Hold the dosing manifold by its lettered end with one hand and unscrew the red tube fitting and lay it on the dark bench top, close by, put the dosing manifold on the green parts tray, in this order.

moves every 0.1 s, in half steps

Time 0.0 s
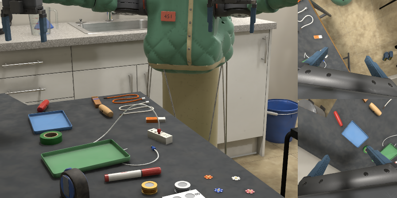C517 R405556599500600500596500473110e354516714 L560550591500600500596500473110e679511630

R501498503 L501498503
R512498498500502500500 L493502495503498499500
R525498491500506500493 L483510484504494500490
R552502478500512500500 L465524464510486497500
R583506465503518499493 L447540446517478496488
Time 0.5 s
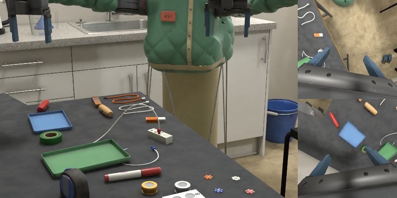C517 R413556596500600500594500467096e356516710 L555554586501600505598500480090e675512626

R607510455503524499500e546490409 L429552430523472496500e402512434
R615512452503528499490e554488405 L424558426525470497485e397518434
R617510453503530499500e558492405 L424560428527466498500e396530436
R620510454503530499489e564498401 L423566430530464501484e395542440
R618512455501530498500e565502405 L427568431531460504500e400550448
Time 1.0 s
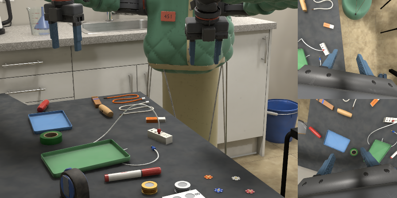C517 R442560583501600503583501444075e368513689 L535570566497595531600500509057e651517611

R620516454502534496487e572504404 L424574432534456505493e400564453
R615516452502536496500e574506409 L430578439536454508500e413574460
R619520452502538496487e578510409 L430588443538450513500e422588468
R617522453502540496500e581512412 L442588452538448518500e444596477
R616526454502542494491e584516416 L452588465538446522500e467604491
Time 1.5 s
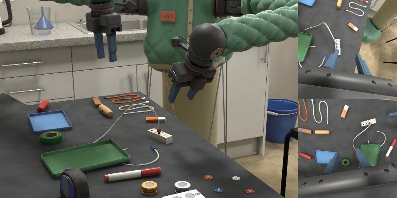C517 R472566571505600505560501420040e386512668 L518592551470579554587499549050e634534602

R616530454502548494500 L465578479534450523500e488598497
R613536456502552494500 L478564491526458521500
R609546456500562494500 L487544499518468518500
R599552458499570491500 L495524502510480513500
R578560467499572491500e554532457 L496510505504490506500
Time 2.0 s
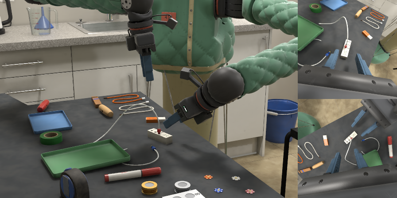C517 R500578560513599502511501401040e405517653 L514605549444562555570500572050e638551604

R549556481499564493500e536534469 L496500505501496503500
R525544491499552493500e521530480
R510532497498536495500
R500514500497518497500
R499504502498506499500
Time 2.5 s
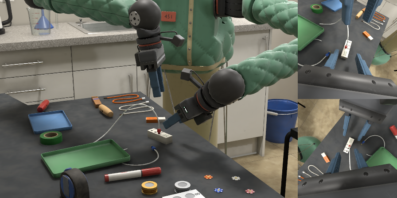C517 R506587557517599496478500403040e408520650 L514606549443562554569500572050e638552604

hold
L499498502
hold
hold
hold
R498494506 L498494506
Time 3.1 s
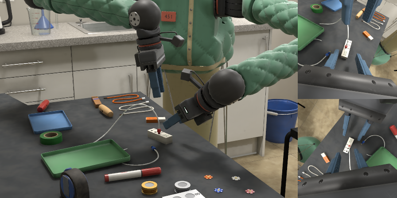C517 R505587557517599496477500403040e408520650 L514606549443562554569500572050e638552604

L498492506
R498494506
R498496504
hold
L498498504
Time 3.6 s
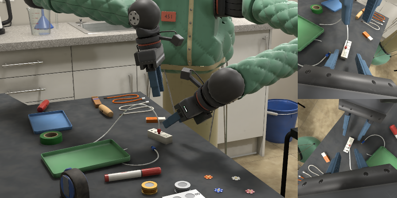C517 R505587558517599496478500403040e407520650 L514605549443562554569500572050e638552604

R498506499500502500500 L494506504502502501500
R498518495500506500497 L489516506505506504495
R498540495500506500500 L483532510508512507500
R498556495500506500490 L482542512511518511490
R497564497498506499500 L485542509511514511500
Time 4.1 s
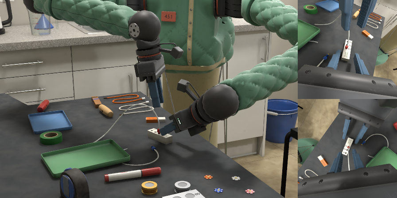C517 R505596556516599496473501404029e408524649 L511613551445555563575500566040e633558603

R498562499498504499496 L490536509508508507500
R498554504 L496524509
R500544504 L496512509
R498530504 L498504506
R499518502 L498502504500500500460
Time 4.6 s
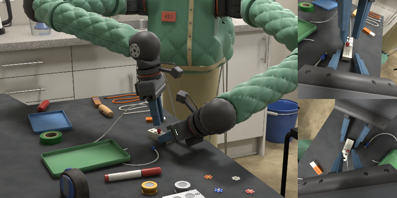C517 R505609556517599495472500404025e408531648 L510618552445552566577500564040e629563603

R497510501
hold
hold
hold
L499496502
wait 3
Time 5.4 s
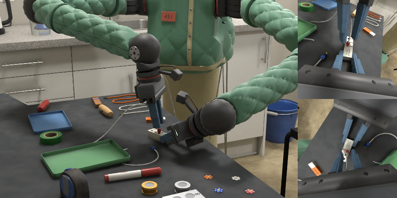C517 R505610556517599495472500404025e409532648 L510618552445552566577500564024e629564603

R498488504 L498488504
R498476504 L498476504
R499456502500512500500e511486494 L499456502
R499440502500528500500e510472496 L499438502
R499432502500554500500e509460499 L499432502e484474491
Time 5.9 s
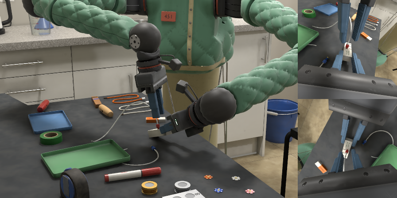C517 R505601555516599493460500408025e408527649 L510609552445552566577500564026e631560603

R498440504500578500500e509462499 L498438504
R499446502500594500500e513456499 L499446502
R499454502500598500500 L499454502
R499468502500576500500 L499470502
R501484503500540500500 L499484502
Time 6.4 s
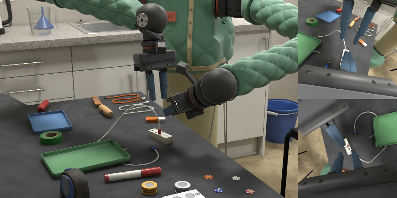C517 R505590556507599485409500458025e409514650 L510599552445552566577500564000e632554603

hold
R497496501
R498496504 L498496504500500500539
R500498504500484500500 L500498504
R501502503500462500500 L501502503
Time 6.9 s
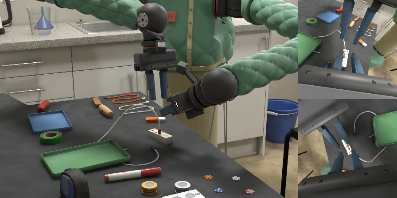C517 R505590556508599485412500453025e410514650 L510599552445551566577500564034e632554603

R499512502500436500500 L500510500
R499526502500416500500 L498516499
R497548501500424500500 L500526500500502500500
R498562499499450497500 L500532500
R501564503499476497500 L502540501500502500500
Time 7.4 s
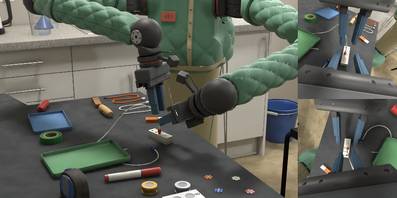C517 R505602555515598492450500413025e408525649 L510606551446551566577500563039e631557603

R500556504e514542486 L502540501500502500500
R498538504 L499540502498504499500
R498522504 L496536505
R498510504500500500500 L495532507501502498500
L497524507
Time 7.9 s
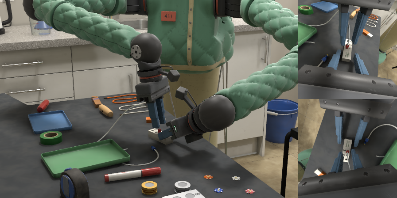C517 R505610556515598492451500413025e408530648 L510616551447551568579500561039e628562603

L498516506
L498510504500500500461
hold
hold
L498496504
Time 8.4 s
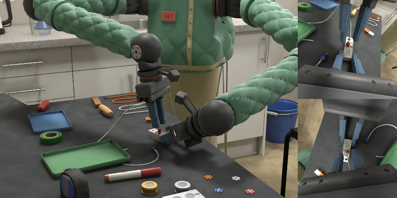C517 R505610555515598492451500413025e409530648 L510618551447551568579500561024e627564603

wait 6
R499496502
R499488502 L499488502
R499476502 L499476502
R499456502500512500500 L499456502e485484494
R498440504500526500500 L498440504
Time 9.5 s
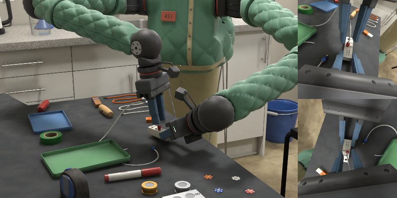C517 R505606555515598491449500414025e408528649 L510614552447551568579500561024e628562603

R498434504500550500500 L499432502
R498438504499574502500 L498438504
R499448502499588502500e522456494 L498446504
R499454502500592500500e527456492 L499452502
R499462502500592500500 L499462502
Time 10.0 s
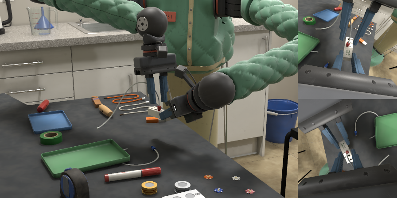C517 R505592555507599484408500461025e410514650 L510600552447551568579500561024e630555602

R499470502500592500500 L499470502
R499478502500590500500 L499478502
R498484504500592500500 L499484502
R498492504499592502500 L498490504
R500496504499592502500e545488480
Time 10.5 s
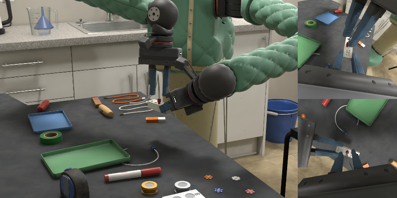C517 R505587555493599484408500540025e417506648 L510596552447551568579500561024e630553602

R499496502500592500500
R499496502498594499500
R498498504500592500500
R498496504500590500500
R498496504500588500500e543506479
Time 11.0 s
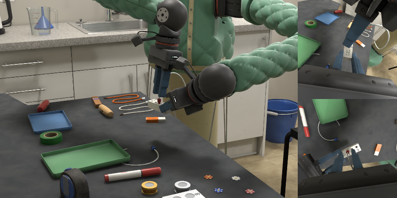C517 R505587555484599494466500594025e425503645 L510596552447551568579500561024e630553602

R497496503499586502500
R499494502499568502500
R499496502500544500500
R498498504500524500500
hold
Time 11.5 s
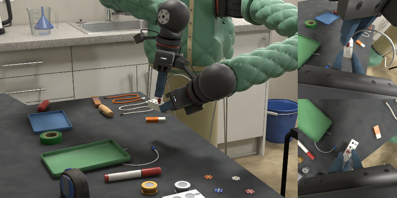C517 R505587555483598503518500598025e430501644 L510595552447551568579500561024e630553602

hold
hold
hold
R499496502
R501496503
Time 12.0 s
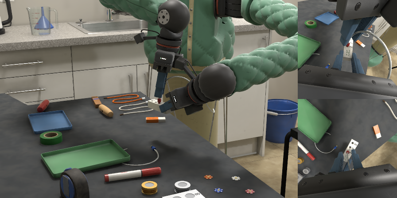C517 R505587555482598503518500598025e430501644 L510595552447551568579500561024e631553602

L499496502
hold
hold
hold
R499504502500500500492
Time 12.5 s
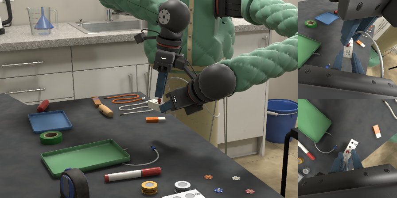C517 R505587555482598503518500598025e430501644 L510595551447551568579500561024e630553602

R499512502
R499518502
R499514502
R498508504
R498504504498500499483
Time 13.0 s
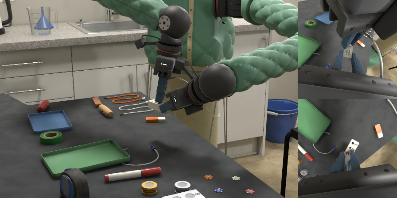C517 R506591555482598504518500598017e430503643 L510596551447551568579500561024e630553602

hold
hold
hold
R497498501500492500500
R497498501500456500500
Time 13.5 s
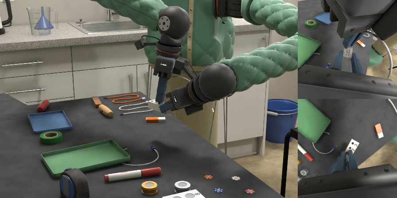C517 R506592555482598503517500599008e430503643 L510596551447552568579500562024e631553602

R499498502500414500500
R498498504500386500500
R497498503501378498500e472526504
R497500503501376498500
R497500501500378500500
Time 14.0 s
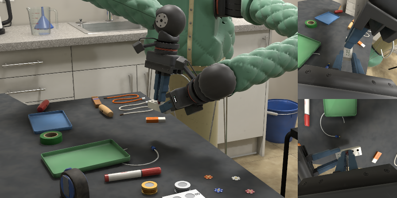C517 R505591555488599488430500572008e421505646 L510596551447551568579499562024e630553602

R499500502500384500500
R499498502500386500500
R499498502500390500500e475542503
R499498502500394500500
R499498502500394500500
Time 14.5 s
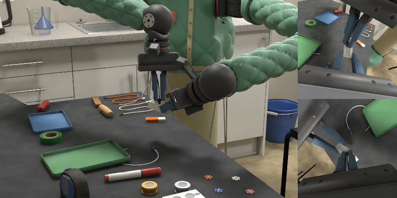C517 R505591555503598483402500481008e412512649 L510595551447551568579500562024e631553602

R499500502500394500500
R499500502500394500500
R500498500500394500500
R499498502501396498500e513546484
R499498502501398498500
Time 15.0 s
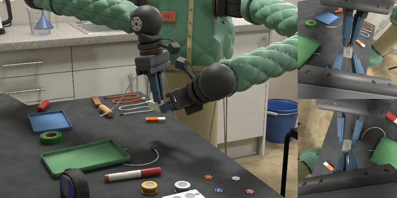C517 R505591555516598492457500410008e408521650 L510596551447551568579499562024e631553602

R501498503500396500500
R501498503500394500500
R501500503500392500500
R499500502500392500500e542546472
R499498502500390500500
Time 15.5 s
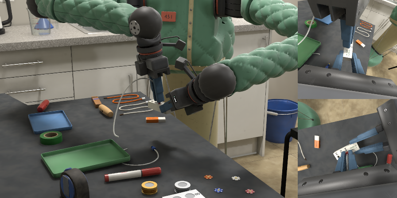C517 R505591555515599508548500412008e413529646 L510596551448551568579499561024e630553602

R499498502502388501500
R501498503502388501500
R500500504500386500500
R498500504501410498500
R498498504500454500500
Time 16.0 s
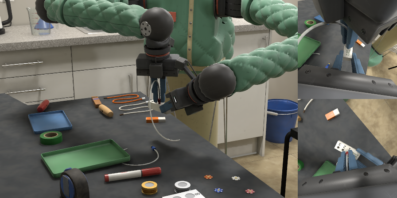C517 R506591555502598517599500488008e421531642 L510596551448552568579499561024e630553602

L498494504499500502500
R499498502
hold
R499498502500500500510
R499500502500500500508 L498496504
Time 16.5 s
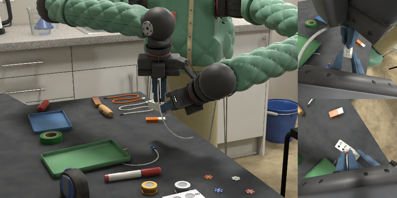C517 R506591555501599517600500494008e421531642 L510596551447552567579500562024e631553602

hold
hold
R498496504500508500500
R498496504500546500500
R498496504500586500500e491498505
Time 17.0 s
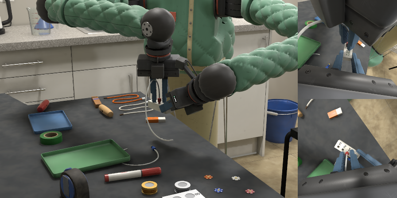C517 R506592555503598517599500483016e420532642 L510595552447551568579500561024e631553602

R497496501500610500500e485486509
R499494502498614499500
R501496503498612499500
R498496504500610500500
R498498504501610498500e486492507
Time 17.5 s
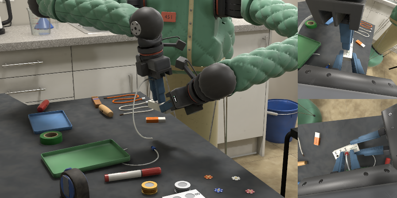C517 R506592555515599507539500408016e413527646 L510595552447551568579500561024e631554602

R499498502499606497500
R499496502498604499500
R499496502500606500500
R498496504500606500500
R498496504500606500500
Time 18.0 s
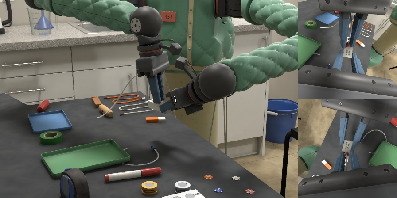C517 R506592555515598491449500414016e409520650 L510595552447551568579500561024e631553602

R498496504500604500500e518474494
R499496502500606500500
R497494501500604500500
R498498504500602500500
R499496502499606502500e544478481
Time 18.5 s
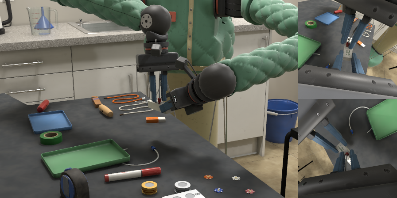C517 R505592555502599483401500489016e413511649 L510595552447551568579500561024e631553602

R498498504499610502500
R501494503500614500500
R498498504500618500500
R498496504500620500500e556494473
R497498503499622502500
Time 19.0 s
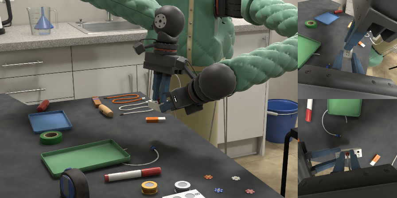C517 R505592555486599490439500579016e423504646 L510595551447551568579500561024e631553602

R499496502499620502500
R498498504500618500500
R500496504498592499483
R498496504500550500500
hold
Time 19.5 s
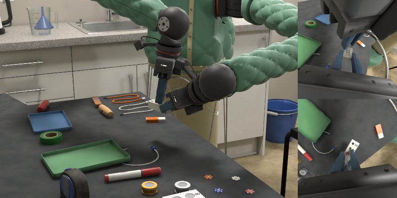C517 R505592555483598503518500598009e430503643 L510596551447551568579500561024e631553602

hold
hold
hold
R497496501500476500500
R497496501500432500500e496514498
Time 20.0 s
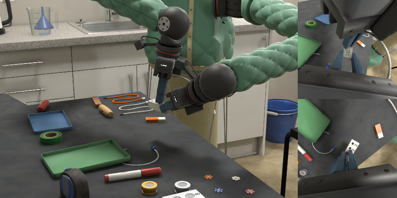C517 R506592555483598503513499599008e430503643 L510595551447551568579500562024e631553602

R497496501498398499500
R499496502498382499500
R499496502500378500500
R499498502500378500500e467532506
R497498501500382500500
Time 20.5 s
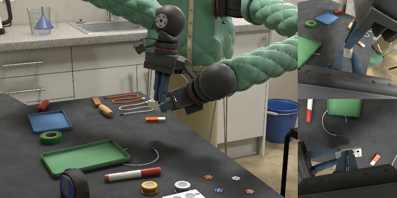C517 R506592555488598487424500565008e421505646 L510595551447551568579500562024e631553602

R499496502500384500500
R499496502501390498500
R499496502501392498500e475544503
R499498502500392500500
R499496502500394500500
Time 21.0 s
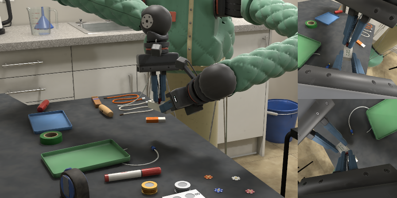C517 R505592555505599483404500472008e412512650 L510595551447551568579500562024e631553602

R499498502500396500500
R499498502501396498500
R499498502501394498500
R499496502500398500500e512546486
R499496502500396500500
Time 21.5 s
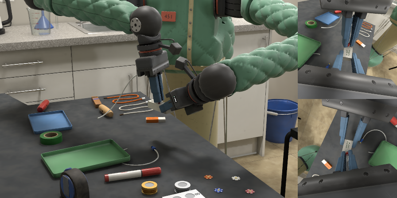C517 R505592555516599494466500406008e409522649 L510596551447551568579500562024e631553602

R499496502501396498500
R499498502501394498500
R499496502500392500500
R499496502500392500500
R499496502500388500500
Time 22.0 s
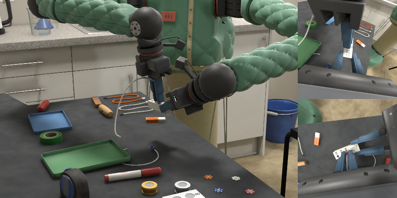C517 R505592555514599510556500417008e414528646 L510595551447551568579500562024e631553602

R499496502500386500500
R499496502500384500500
R499496502500396500500
R499496502500434500500
R498496504500474500500
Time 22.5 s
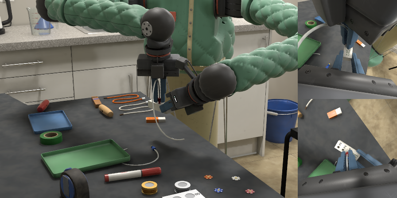C517 R506591555501599517600500492008e421530642 L510595551447551568579500562024e631553602

hold
hold
R499498502501500498510
R499498502500500500509
R499496502500500500500
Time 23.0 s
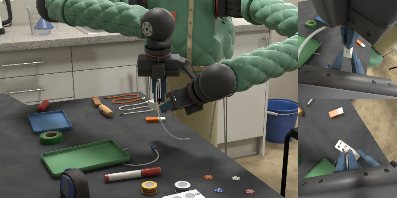C517 R505592555501598517600500494012e421530642 L510596551447551568579500562024e631553602

R499496502
hold
R498498504500528500500
R498496504500572500500
R498496504500602500500e490498504
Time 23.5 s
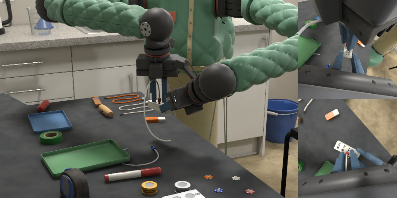C517 R506592555505598517596500472017e420531643 L510596552447551568579500561024e631553602

R499496502500614500500e483490510
R499496502498614499500
R498496504498612499500e481496510
R498496504500610500500
R499496502500608500500
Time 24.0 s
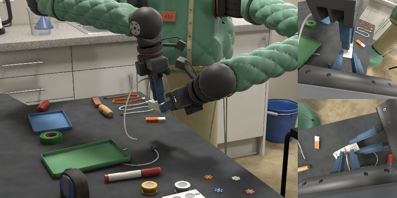C517 R506591555516599505529500404017e412525647 L510596552447551568579500561024e631553602

R497498501500606500500
R499496502498604499500e496482505
R501496503498604499500
R498494504498604499500
R498496504500604500500e518476494
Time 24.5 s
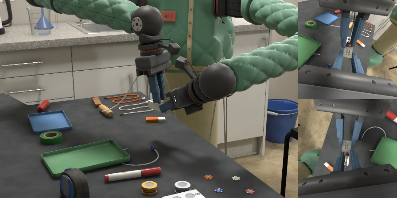C517 R506592555514599489439500420017e409518650 L510595552447551568579500561024e631553602

R499496502500604500500
R499496502500604500500
R498496504500606500500
R498496504500604500500e542478481
R499496502498608499500
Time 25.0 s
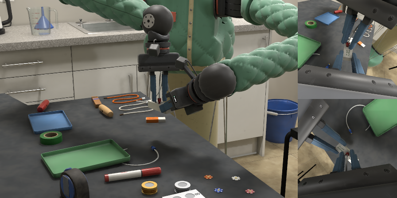C517 R505592555500599483400500500017e414509649 L510595551447551568579500561024e631553602

R499496502497612501500
R498498504500616500500
R498496504500618500500e556492475
R498496504500622500500
R498496504500622500500
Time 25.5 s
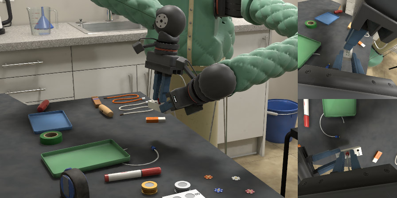C517 R506592555485598491449500586017e425502645 L510595551447551568579500561024e631553602

R497496501500620500500
R499496502500606500483
R498496504500566500500
R498496504500524500500
hold
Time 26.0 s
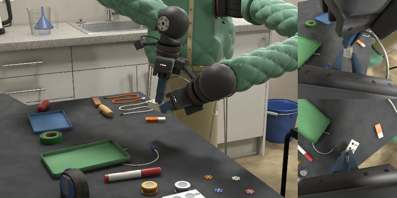C517 R505592555483599504519500598009e430501643 L510596551447551568579500562024e631553602

hold
hold
R499498502500490500500e515512491
R499498502500450500500
R499496502500410500500
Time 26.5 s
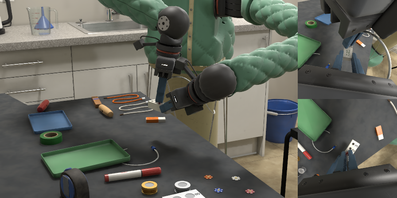C517 R506592555483598501505500600008e430501644 L510596551447551568579500562024e631553602

R499496502500386500500
R497496501500378500500
R497498501500374500500e465532507
R499498502500380500500
R499498502500384500500
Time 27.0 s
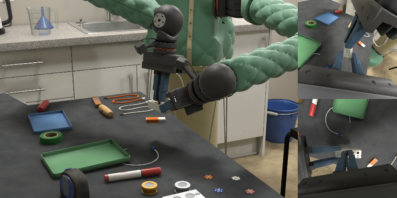C517 R505591555490598485416499554008e420504647 L510595551447551568579500562024e631553602

R499496502501388498500
R499496502501392498500e472542504
R499496502501394498500
R501498503500396500500
R499498502500396500500
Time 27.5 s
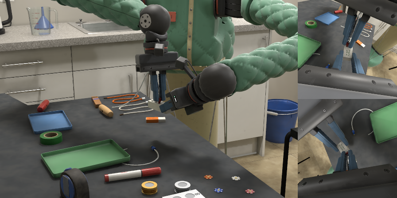C517 R506591555506599484408500461008e411512650 L510595551447551568579500562024e631553602

R499498502500396500500
R499498502501396498500
R499496502501396498500e511548485
R498496504500394500500
R499496502500396500500
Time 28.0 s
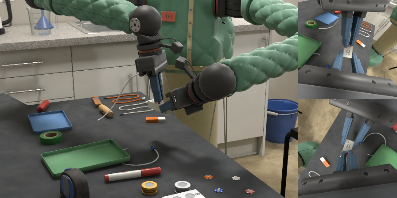C517 R506591555516599496476500403008e409521649 L510595551447551568579500562024e631553602

R499498502501394498500
R499498502501394498500
R499498502500392500500e538548475
R499496502500390500500
R499496502500386500500
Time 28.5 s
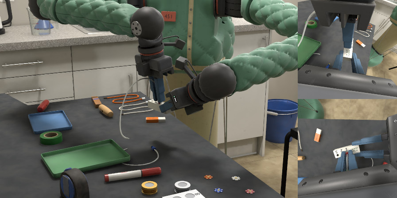C517 R506591555513598512566500425008e415530645 L510595551447551568579500562024e631553602

R499496502500388500500
R499496502500388500500
R497496501500414500500
R497498501500456500500
hold
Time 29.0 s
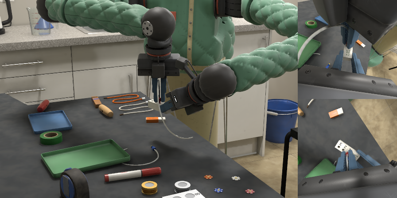C517 R506591555501598518600500494008e421531642 L510595551447551568579500562024e631553602

hold
R499496502
R499496502500502500510e516504493
R499496502500502500509
hold
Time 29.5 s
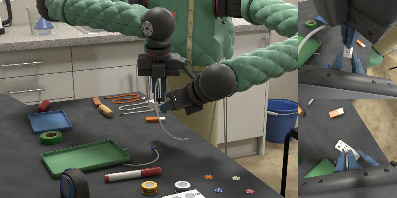C517 R505591555501598518600500494017e421530642 L510596551447551568579500562024e631554602

hold
R499498502500508500500
R499498502500546500500
R498496504498586499500e490506504
R498496504498610499500e483492510 Le476504495
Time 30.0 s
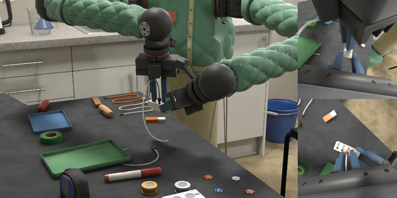C517 R506591555506598516593500464017e419530643 L510596551447551568579500561024e631554602

R498496504500612500500
R501496503500614500500
R498498504500614500500e480498511
R499496502498608499500
R499496502498606499500
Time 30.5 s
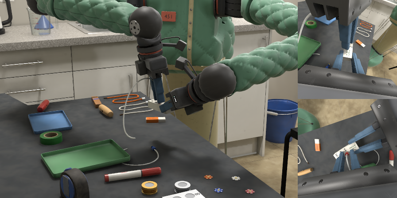C517 R506591555516599504521500402017e411524647 L510595551447551568579500561024e631553602

R498496504500604500500e493484508
R498496504501604498500
R499496502500604500500
R499496502500604500500
R499496502498604499500e520472493
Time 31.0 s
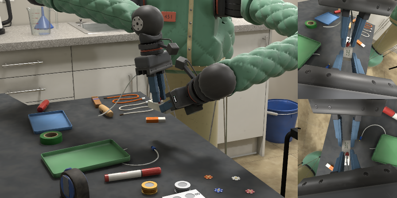C517 R506591555513599489434500425017e409517650 L510595552447551568579500561024e631553602

R497496503498606499500
R498496504500606500500
R500496504500604500500
R499496502500606500500
R497496501500606500500e550480477
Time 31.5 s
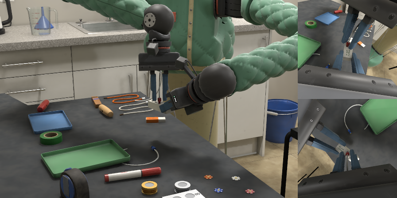C517 R505591555499598483400500508017e415507649 L510595551447551568579500561024e631553602

R499498502500614500500
R498494504499616502500
R498496504500622500500
R498496504500622500500
R498496504500624500500e556502475
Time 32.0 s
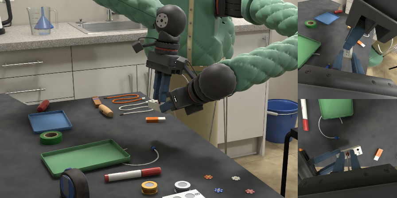C517 R505591555485599492456500590017e426501645 L510595552447551568579500561024e631553602

R498496504500620500500
R499496502500590500483
R498498504500546500500
hold
hold
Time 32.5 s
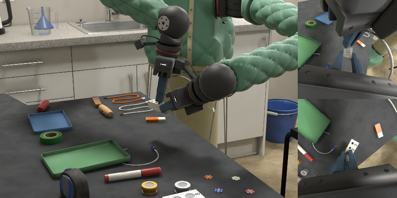C517 R506591555483599503519500598009e431499644 L510596551447551568579500562024e631553602

hold
hold
R499496502499476502500
R497496501500432500500
R497496501500396500500
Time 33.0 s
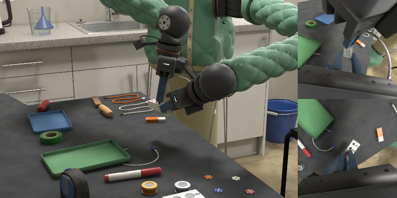C517 R506591555483598500497500600008e430500644 L510595551447551568579500562024e631553602

R497496503500382500500
R497496501500378500500e470526505
R499498502500380500500
R499496502500382500500
R499498502500384500500
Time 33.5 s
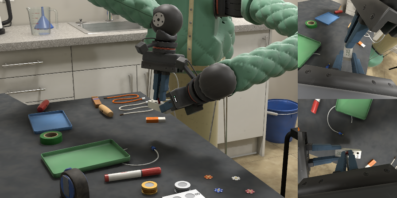C517 R506591555491598485412499547008e420503647 L510595551447551568579500562024e631553602

R497496501500388500500
R499498502501392498500e476546501
R499496502501394498500
R499496502498396499500
R499496502498394499500
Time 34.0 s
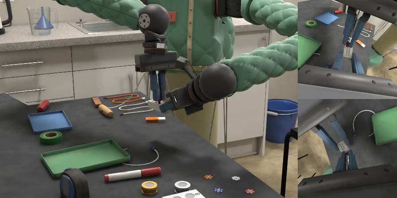C517 R505591555508599485411500454008e411512650 L510595551447551568579500562024e631553602

R499498502500396500500
R500498500500394500500
R500498500501396498500
R499496502501396498500e518542483
R499496502501396498500
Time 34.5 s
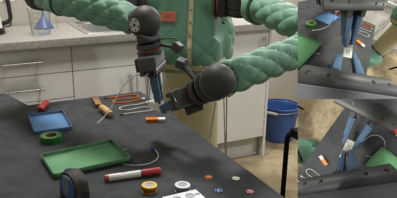C517 R505591555517599497483500401008e409522649 L510596551447551568579500562024e631553602

R501496503500394500500
R501496503500392500500e537550474
R499498502500388500500
R499498502500390500500
R499496502500388500500
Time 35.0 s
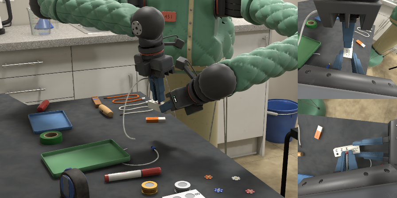C517 R505591555512599512572500430008e415529645 L510596551447551568579500562024e631553602

R499496502500388500500
R499496502501396498500
R499496502500432500500
R499496502500472500500
hold
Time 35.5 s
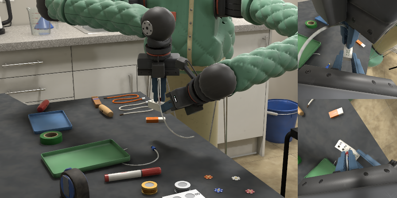C517 R506591555501598517600500494008e421530642 L510595551447551568579500562024e631553602

hold
R499496502500502500510
R499496502500502500508
hold
hold
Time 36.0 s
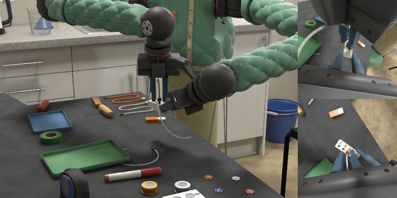C517 R505591555501598518600500494016e421530642 L510596552447551568579500561024e631553602

hold
R500498504500528500500
R498498504500570500500
R498498504500602500500e485492509
R497496503498614499500
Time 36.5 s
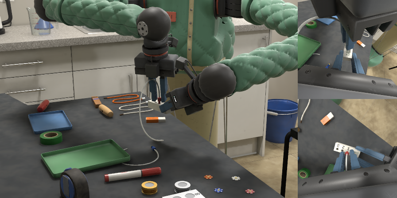C517 R505591555508598516589500454016e418529643 L510596551447551568579500561024e631553602

R499494502498616499500
R499496502500612500500e483496510
R499496502500608500500
R501496503500606500500
R498496504498606499500
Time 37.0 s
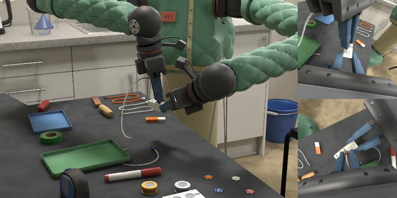C517 R506591555517599502511500401016e411523648 L510595551447551568579500561024e631553602

R498496504498606499500e496480505
R498496504498606499500
R499496502500606500500
R499498502500606500500
R499496502500606500500e525474491
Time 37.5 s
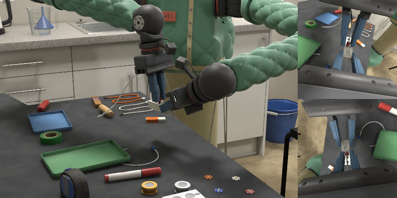C517 R506591555511599487426500432016e410515650 L510595552447551568579500561024e631553602

R499496502498606499500
R498494504498604499500e539472484
R498496504500604500500
R498496504500608500500
R499496502500610500500
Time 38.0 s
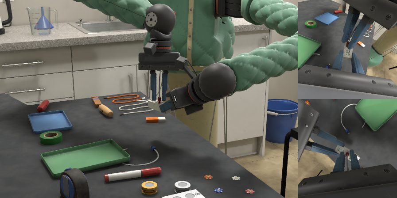C517 R505591555496599483402500520016e417505649 L510595552447551568579500561024e631553602

R499496502500614500500e556488475
R498496504500618500500
R498496504499620502500
R498498504500622500500
R499496502500622500500e553506476
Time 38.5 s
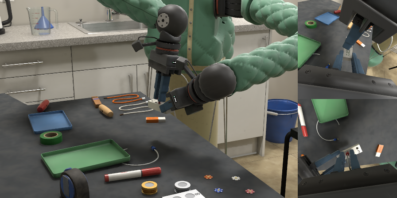C517 R506591555484599495469500595016e428499645 L510595552447551568579500561024e631553602

R499496502500606500483
R498496504499564502500
hold
R497496503500504500500
R497496501500490500500
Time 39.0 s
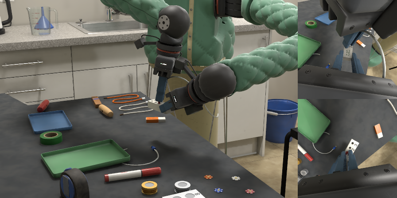C517 R506591555483598504519500598008e432498644 L510595552447551568579500562024e631553602

R497496501500450500500
R499498502498410499500
R497498501498384499500
R497496501500376500500
R497496501500378500500e467530506
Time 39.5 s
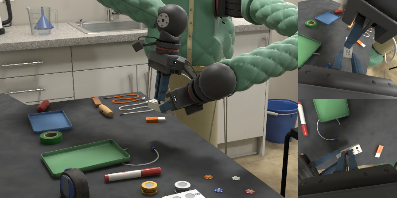C517 R505591555485598491447500585008e426500646 L510595551447551567579500562024e631553602

R499498502500378500500
R499498502500384500500
R499496502500386500500
R497498501501390498500
R499498502501392498500e474550500
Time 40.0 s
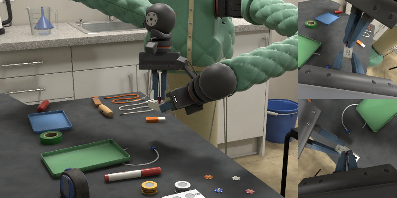C517 R505591555500599483400500497008e414507649 L510595551447551568579500562024e631553602

R499498502500396500500
R499496502500394500500
R499498502500396500500
R500498500501394498500
R499498502501396498500
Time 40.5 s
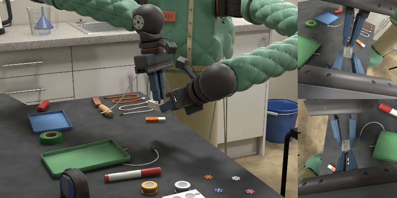C517 R505591555514599490442500418008e409517650 L510595551447551568579500562024e631553602

R499498502501394498500e516548483
R499496502498396499500
R501496503498396499500
R501496503500394500500
R501498503501390498500e543550470
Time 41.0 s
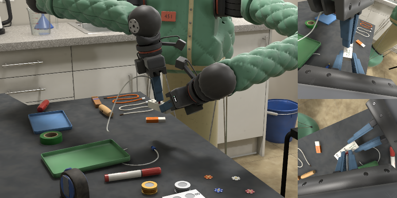C517 R505591555516599505531500405008e412525647 L510595551447551568579500562024e631553602

R499498502501388498500
R499498502500388500500
R499496502500386500500
R499496502500386500500
R499496502500412500500
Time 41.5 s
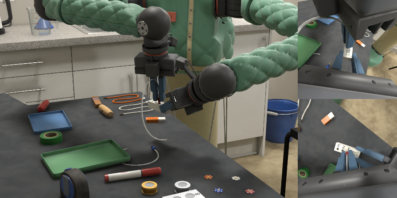C517 R505591555504598517597500475008e420529643 L510595551447551568579500562024e631553602

R499496502500456500500
hold
hold
hold
R499496502500502500510
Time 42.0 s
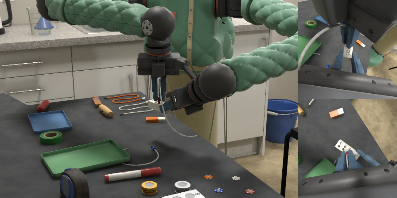C517 R505591555501598518600500494008e421530642 L510595551447551568579500562024e631553602

R499496502500500500508
hold
hold
R500498504500512500500
R500498504498550499500
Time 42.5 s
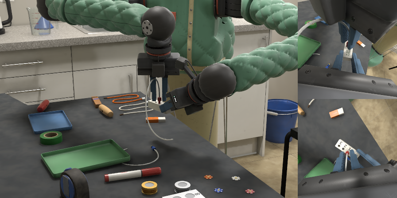C517 R506591555501598518600500492016e421530642 L510595552447551568579500561024e631553602

R498498504498590499500e490498504
R497496503500612500500e486486507
R499494502500612500500
R499496502500614500500
R498496504498612499500e481498510
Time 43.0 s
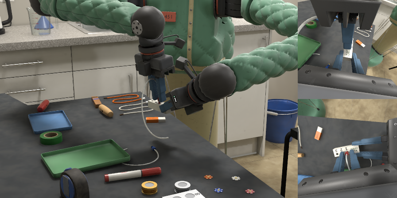C517 R506591555514599510555500416016e414526646 L510595552447551568579500561024e631553602

R499496502498608499500
R499496502498604499500e491486507
R499498502500604500500
R498496504500606500500
R498496504500606500500e506474502
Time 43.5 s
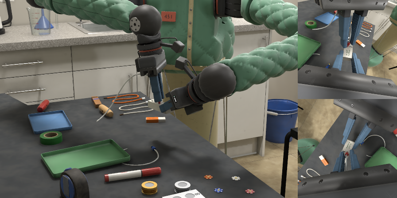C517 R506591555516599494465500406016e409519649 L510595552447551568579500561024e631553602

R498496504498606499500
R499496502498604499500
R499496502500604500500
R499496502500606500500e537474485
R498496504500604500500
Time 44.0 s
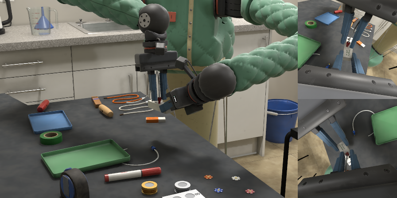C517 R505591555504599483404500473016e413508650 L510595551447551568579500561024e631553602

R498496504498606499500
R498496504500606500500e550482479
R499496502500612500500
R499496502500618500500
R498496504500622500500
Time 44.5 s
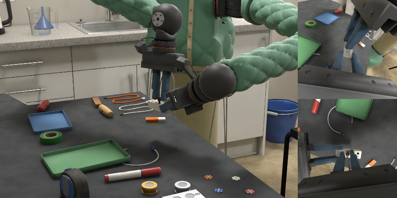C517 R505591555489599487424500565016e423500647 L510595552447551568579500561024e631553602

R498496504500624500500e558498474
R497496503499624502500
R501496503499618502483
R498498504500586500500
R499496502500542500500
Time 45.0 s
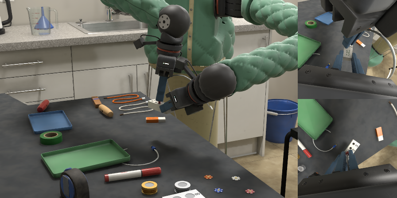C517 R506591555483598503514500599009e433497644 L510596551447551568579500562024e631553602

R497496503500510500500
hold
R499496502500472500500
R499496502500428500500
R497498501500394500500
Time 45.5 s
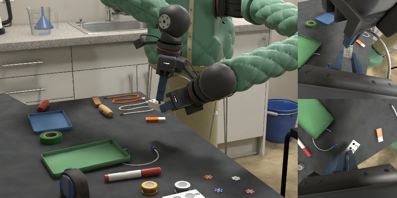C517 R506591555482598500497500600008e431498644 L510595551447551568579500562024e631553602

R497498503500380500500e470524505
R497496501501376498500
R499496502500376500500
R499496502500382500500
R499498502500386500500e465542505
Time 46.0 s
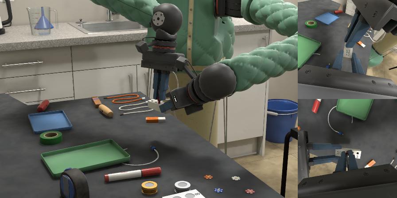C517 R506591555491598485411499545008e420502648 L510595551447551568579500562024e631553602

R499498502501388498500
R499496502501394498500
R499496502501394498500
R499496502500396500500e484552496
R499498502498394499500
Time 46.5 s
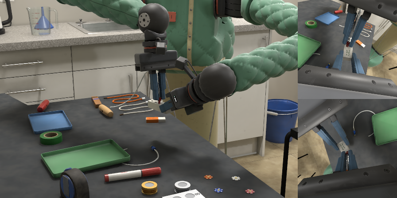C517 R505591555508599485411500454008e411511650 L510595551447551568579500562024e631553602

R499496502498394499500
R499498502501394498500
R499496502501394498500e514548482
R499498502500396500500
R499496502500396500500
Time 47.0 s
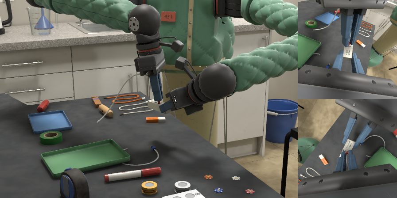C517 R505590555517599497485500401008e410520649 L510595551447551568579500562024e631553602

R501498503500394500500
R499496502500394500500
R499496502500390500500e542548472
R499496502501386498500
R499498502501386498500
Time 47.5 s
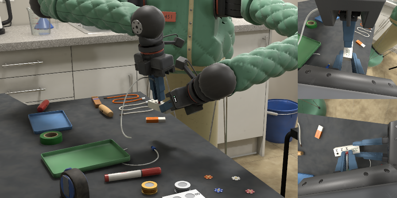C517 R505590555512598513573500432008e416528645 L510595551447551568579500562024e631553602

R499496502500388500500
R499496502500396500500
R499496502500436500500
hold
hold
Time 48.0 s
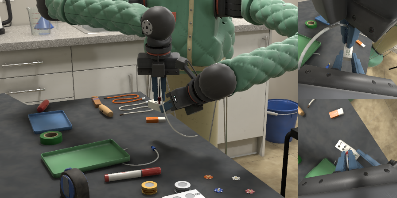C517 R505590555501598518600500494008e421530642 L510595551447551568579500562024e631553602

hold
R499496502500500500510
R499496502500500500509
hold
hold
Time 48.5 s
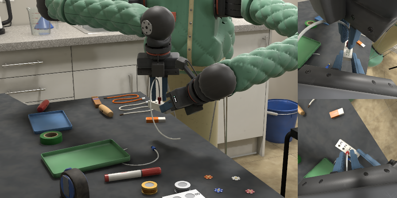C517 R505590555501598518600500494017e421530642 L510596552447551568579500561024e631553602

R500496504499514502500
R500496504499554502500e503504499
R499496502498592499500e489494506
R497496501498610499500e483486510
R498496504500612500500
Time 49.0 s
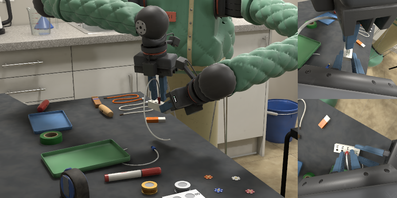C517 R505590555510599514583500444017e417526644 L510595552447551568579500561024e631553602

R500498504500612500500
R499498502500610500500
R497496501498608499500e485490509
R499496502498608499500
R498496504498604499500
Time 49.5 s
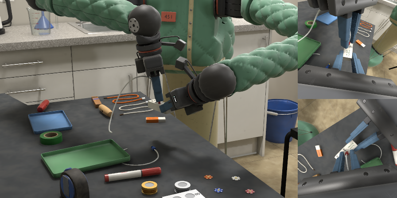C517 R505591555517599500500500400017e410521648 L510596551447551568579500561024e631553602

R501496503500604500500
R499496502501604498500e509474499
R499496502498606499500
R497494503498606499500
R498496504500602500500
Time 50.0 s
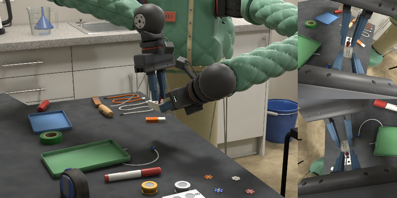C517 R506590555510598486420500441017e410511650 L510595552447551568579500561024e631553602

R498496504500604500500
R501496503500606500500e544474481
R499498502500606500500
R499496502500608500500
R498498504500614500500
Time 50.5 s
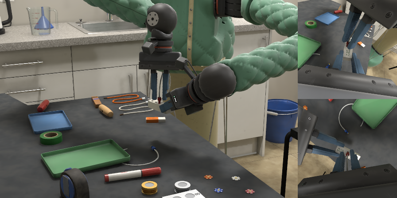C517 R506591555495599484404500529017e418502648 L510595552447551568579500561024e631553602

R497494503499618502500e559484477
R497496503499616502500
R500496504500612500483
R498496504500582500500
R499496502500538500500
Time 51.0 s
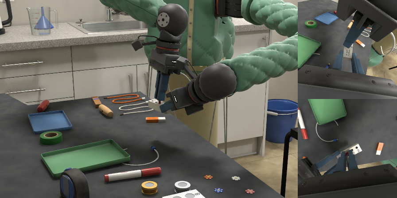C517 R505590555483598495468500595008e429497645 L510595551447551568579500561024e631553602

hold
hold
R499496502500468500500
R499496502500424500500
R499498502500394500500e470528505
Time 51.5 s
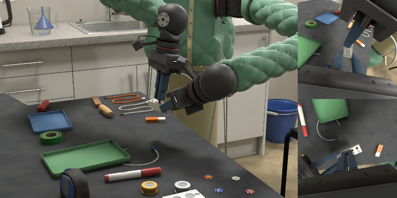C517 R506590555485598492450499587008e427498646 L510595551447551568579500561024e631553602

R498498504500384500500
R499496502500382500500
R499496502501386498500
R499498502501390498500e466548503
R501498503500392500500
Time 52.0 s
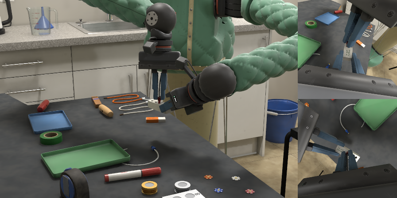C517 R505590555499599483400500504008e416504649 L510595551447551568579500562024e631553602

R500496504500394500500
R499496502500396500500
R499496502500396500500
R499498502500394500500e495556491
R499498502500396500500
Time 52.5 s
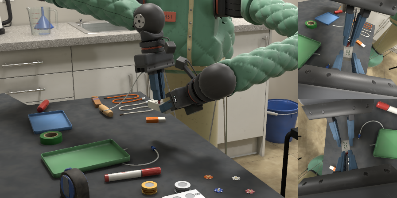C517 R506590555513599489437500422008e410514650 L510595551447551568579500562024e631553602

R498496504501394498500
R498496504501398498500e518544482
R497496501500396500500
R497496501500394500500
R499498502500390500500
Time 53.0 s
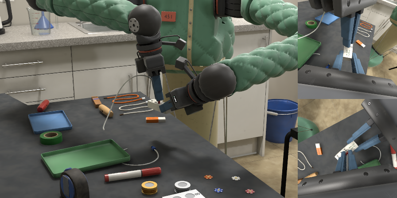C517 R506590555517598505525500403008e412523647 L510595551447551568579500562024e631553602

R498498504500390500500e538546475
R497496501500388500500
R497496501500386500500
R497496501500386500500
R499496502497400501500
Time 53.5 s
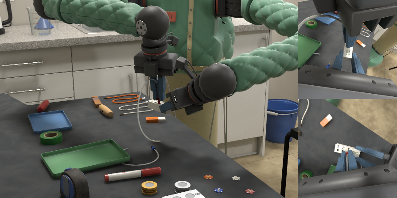C517 R506590555506598517595500468008e419529643 L510595551447551567579500562024e631553602

R499492502497440501500
R497490501
R497488501
R497490501
R499492502
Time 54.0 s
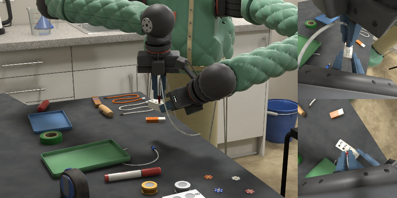C517 R505589555501598517600500494008e421528642 L510595552447551568579500561024e631553602

R499496502500500500500
hold
hold
hold
hold
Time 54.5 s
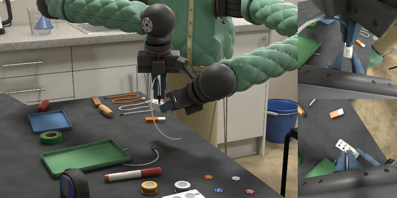C517 R505589555501598518600500494008e421528642 L510596551447551568579500561024e631553602

hold
hold
hold
hold
hold
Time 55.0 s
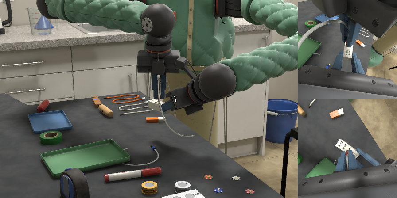C517 R505589555501598518600500494008e421528642 L510595552447551568579500561024e631553602

hold
hold
hold
hold
hold
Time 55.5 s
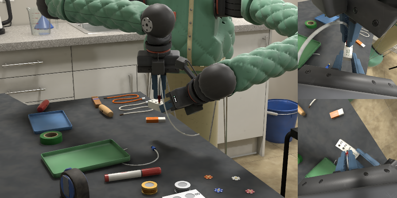C517 R505589555501598518600500494008e421528642 L510595551447551568579500561024e631553602

R498488506500508500500
R494480508500520500500
R485474515500544500500
R478478523500568500500e470498516
R471486529500580500500e459500522
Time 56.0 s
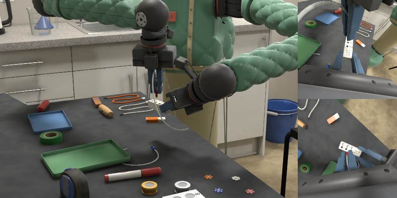C517 R503585557506598516594500466008e416526645 L510595552447551568579500561024e631553602

R467494532498588499500e450504527
R466502531498590499500e446506532
R467508534496588498500e444504536
R466520536494588500500e443506539
R463530537491584501500e445508540
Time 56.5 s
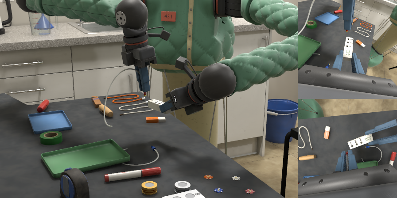C517 R495587565515599505542498409008e399524655 L510596552447551568579500561024e631553602

R463546537488566502500e450514538
R463560537485542505500
R468572530487520505500
R478574523489508506500
R487570516490502504500
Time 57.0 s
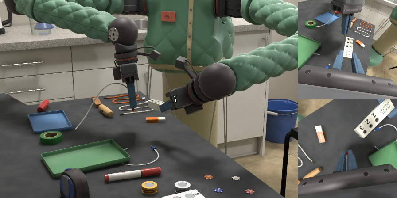C517 R487603573511599489509488401008e388527663 L510595552447551568579500561024e631553602

R489562511490500504500
R493550506492500503500
R498538506e508524490
R501524503497500501500e511516489
R499514502
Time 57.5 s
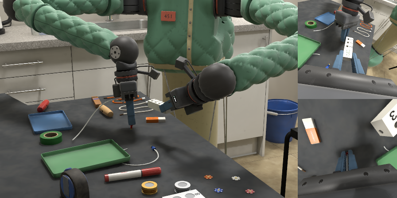C517 R485616574509598484509483402008e387532664 L510595552447551568579500561024e631553602

hold
hold
hold
hold
R499498502500500500510
R499498502500500500508
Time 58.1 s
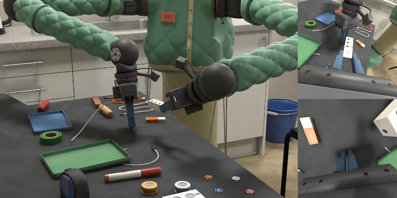C517 R485617574509598483509483402008e387532664 L510595552447551568579500561024e631553602

hold
hold
hold
hold
R499498508503500499516
R497500514508500497500
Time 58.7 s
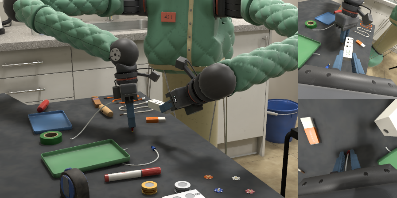C517 R485617575509598485509484402029e387533664 L510595552447551568579500561024e631553602

R494504519511500494532
R494504521514498493500
R493506523514498493516
R494504521514500493500
R494504519514500493513
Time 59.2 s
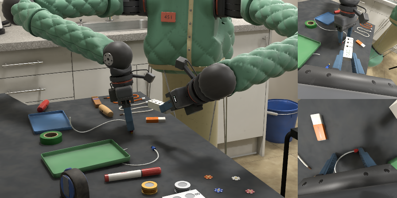C517 R484619579515599497509495401076e385536666 L510595552447551568579500561024e631553602

R495502517511500494500
R495502517508500497509
R495500517
R496500516503500499508 L493494497500496500500
R497500514 L479492489500490500500
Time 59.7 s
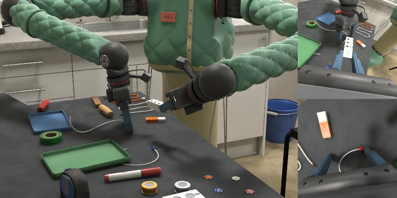C517 R482619583518598501509500400096e383537667 L509595551446551567578500563024e631553602

R497500512500500500514 L458488476500478500500e466500493
R498500510 L436486461500462500500
R499492508 L423482451500448500500
R500478504 L422486453498442499500
R498452504 L428488455498440499500
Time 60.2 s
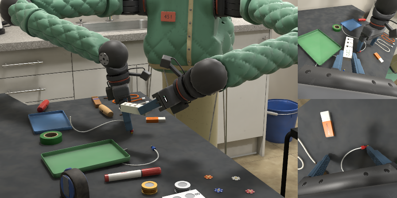C517 R482617584517598501509500400110e382536668 L492593540426552542549500587024e628552601

R496424509 L433492458499440502500
R489408515e494462508 L435498458499440502500e486492497
R485402522 L434504460498440499500e473480491
R476404531 L430514459498448499500e453482487
R469410544 L429534456499462502500
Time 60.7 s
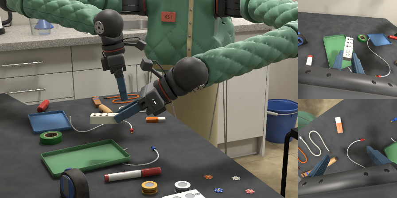C517 R478594589517598501509499400110e378525674 L475595529414552503503500600024e626546600

R462424549 L441548461500478500500
R462434549e467478543 L457558474
R468456545e476484533 L477552486498496499500
R477470534 L493538497
R489484521502500501500 L499520502
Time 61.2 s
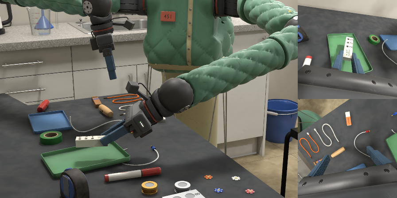C517 R470582599518598501509499400110e369519685 L468608523415552497496500600024e616552599

hold
hold
hold
hold
R501498503 L501494503
hold
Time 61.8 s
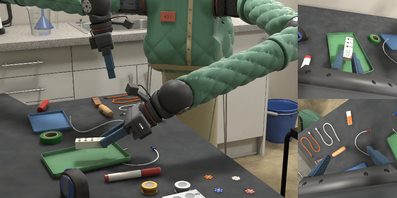C517 R470582600517598502509500400110e369519686 L468608523415552497496500600024e615553599

R504498502
hold
hold
hold
L502506501
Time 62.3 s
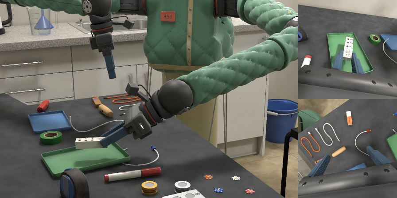C517 R470582600517598502509500400110e369519686 L468608523415552497496500600024e615553599

L502514501
L502524501
L502528501
L501528503
L502518501
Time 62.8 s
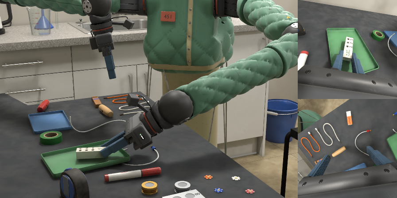C517 R470582600517598502509500400110e369519686 L468615523415552497496500600024e614557599

L502510501
L502506501
L501502503
hold
hold
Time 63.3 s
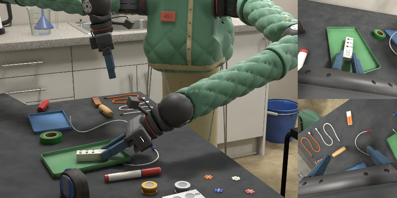C517 R470582600517598502509500400110e369519686 L468617523414552497496500600024e614559599

L501502503500500500521
hold
hold
hold
L501494503
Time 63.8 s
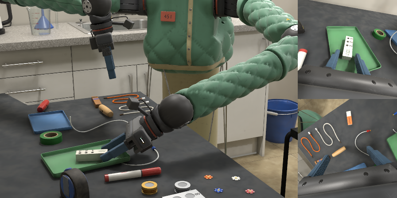C517 R470582600517598502509500400110e369519686 L468617523414551497496500600045e614559599

L506482502
L508466501
L514438502
L520416504
L523400503
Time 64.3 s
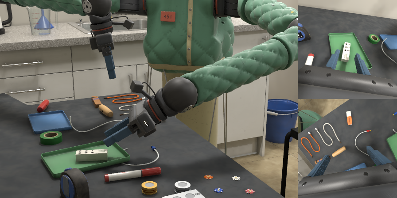C517 R470582600517598502509500400110e369519686 L471604523414552497496500600045e618553599

L523406503
R502498501 L518428503
L513450501e494482498
L506476502
hold
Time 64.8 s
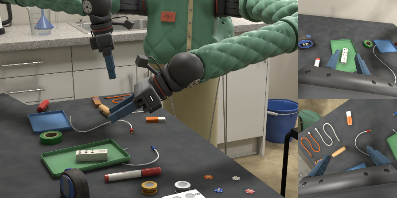C517 R470582600517598502509500400110e369519686 L474591523414552497496500600045e623543599

hold
R501496503
hold
hold
L504496502
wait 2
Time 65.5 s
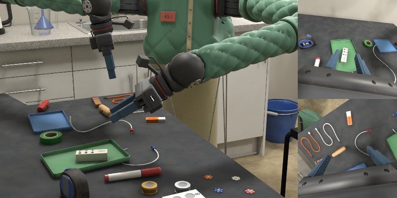C517 R470582600517598502509500400110e369519686 L474591523414552497496500600045e623543600

hold
hold
hold
hold
hold
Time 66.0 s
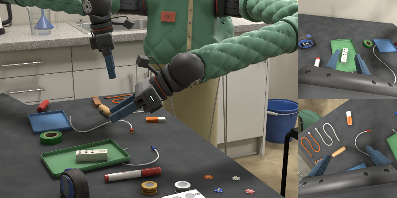C517 R470582600517598502509500400110e369519686 L474591523414552497496500600045e623543600

hold
hold
hold
hold
hold
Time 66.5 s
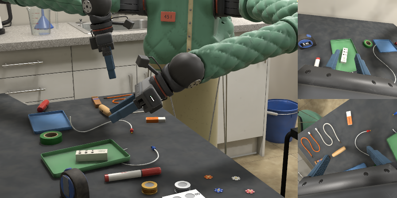C517 R470582600517598502509500400110e369519686 L474591523414552497496500600045e623543600

done
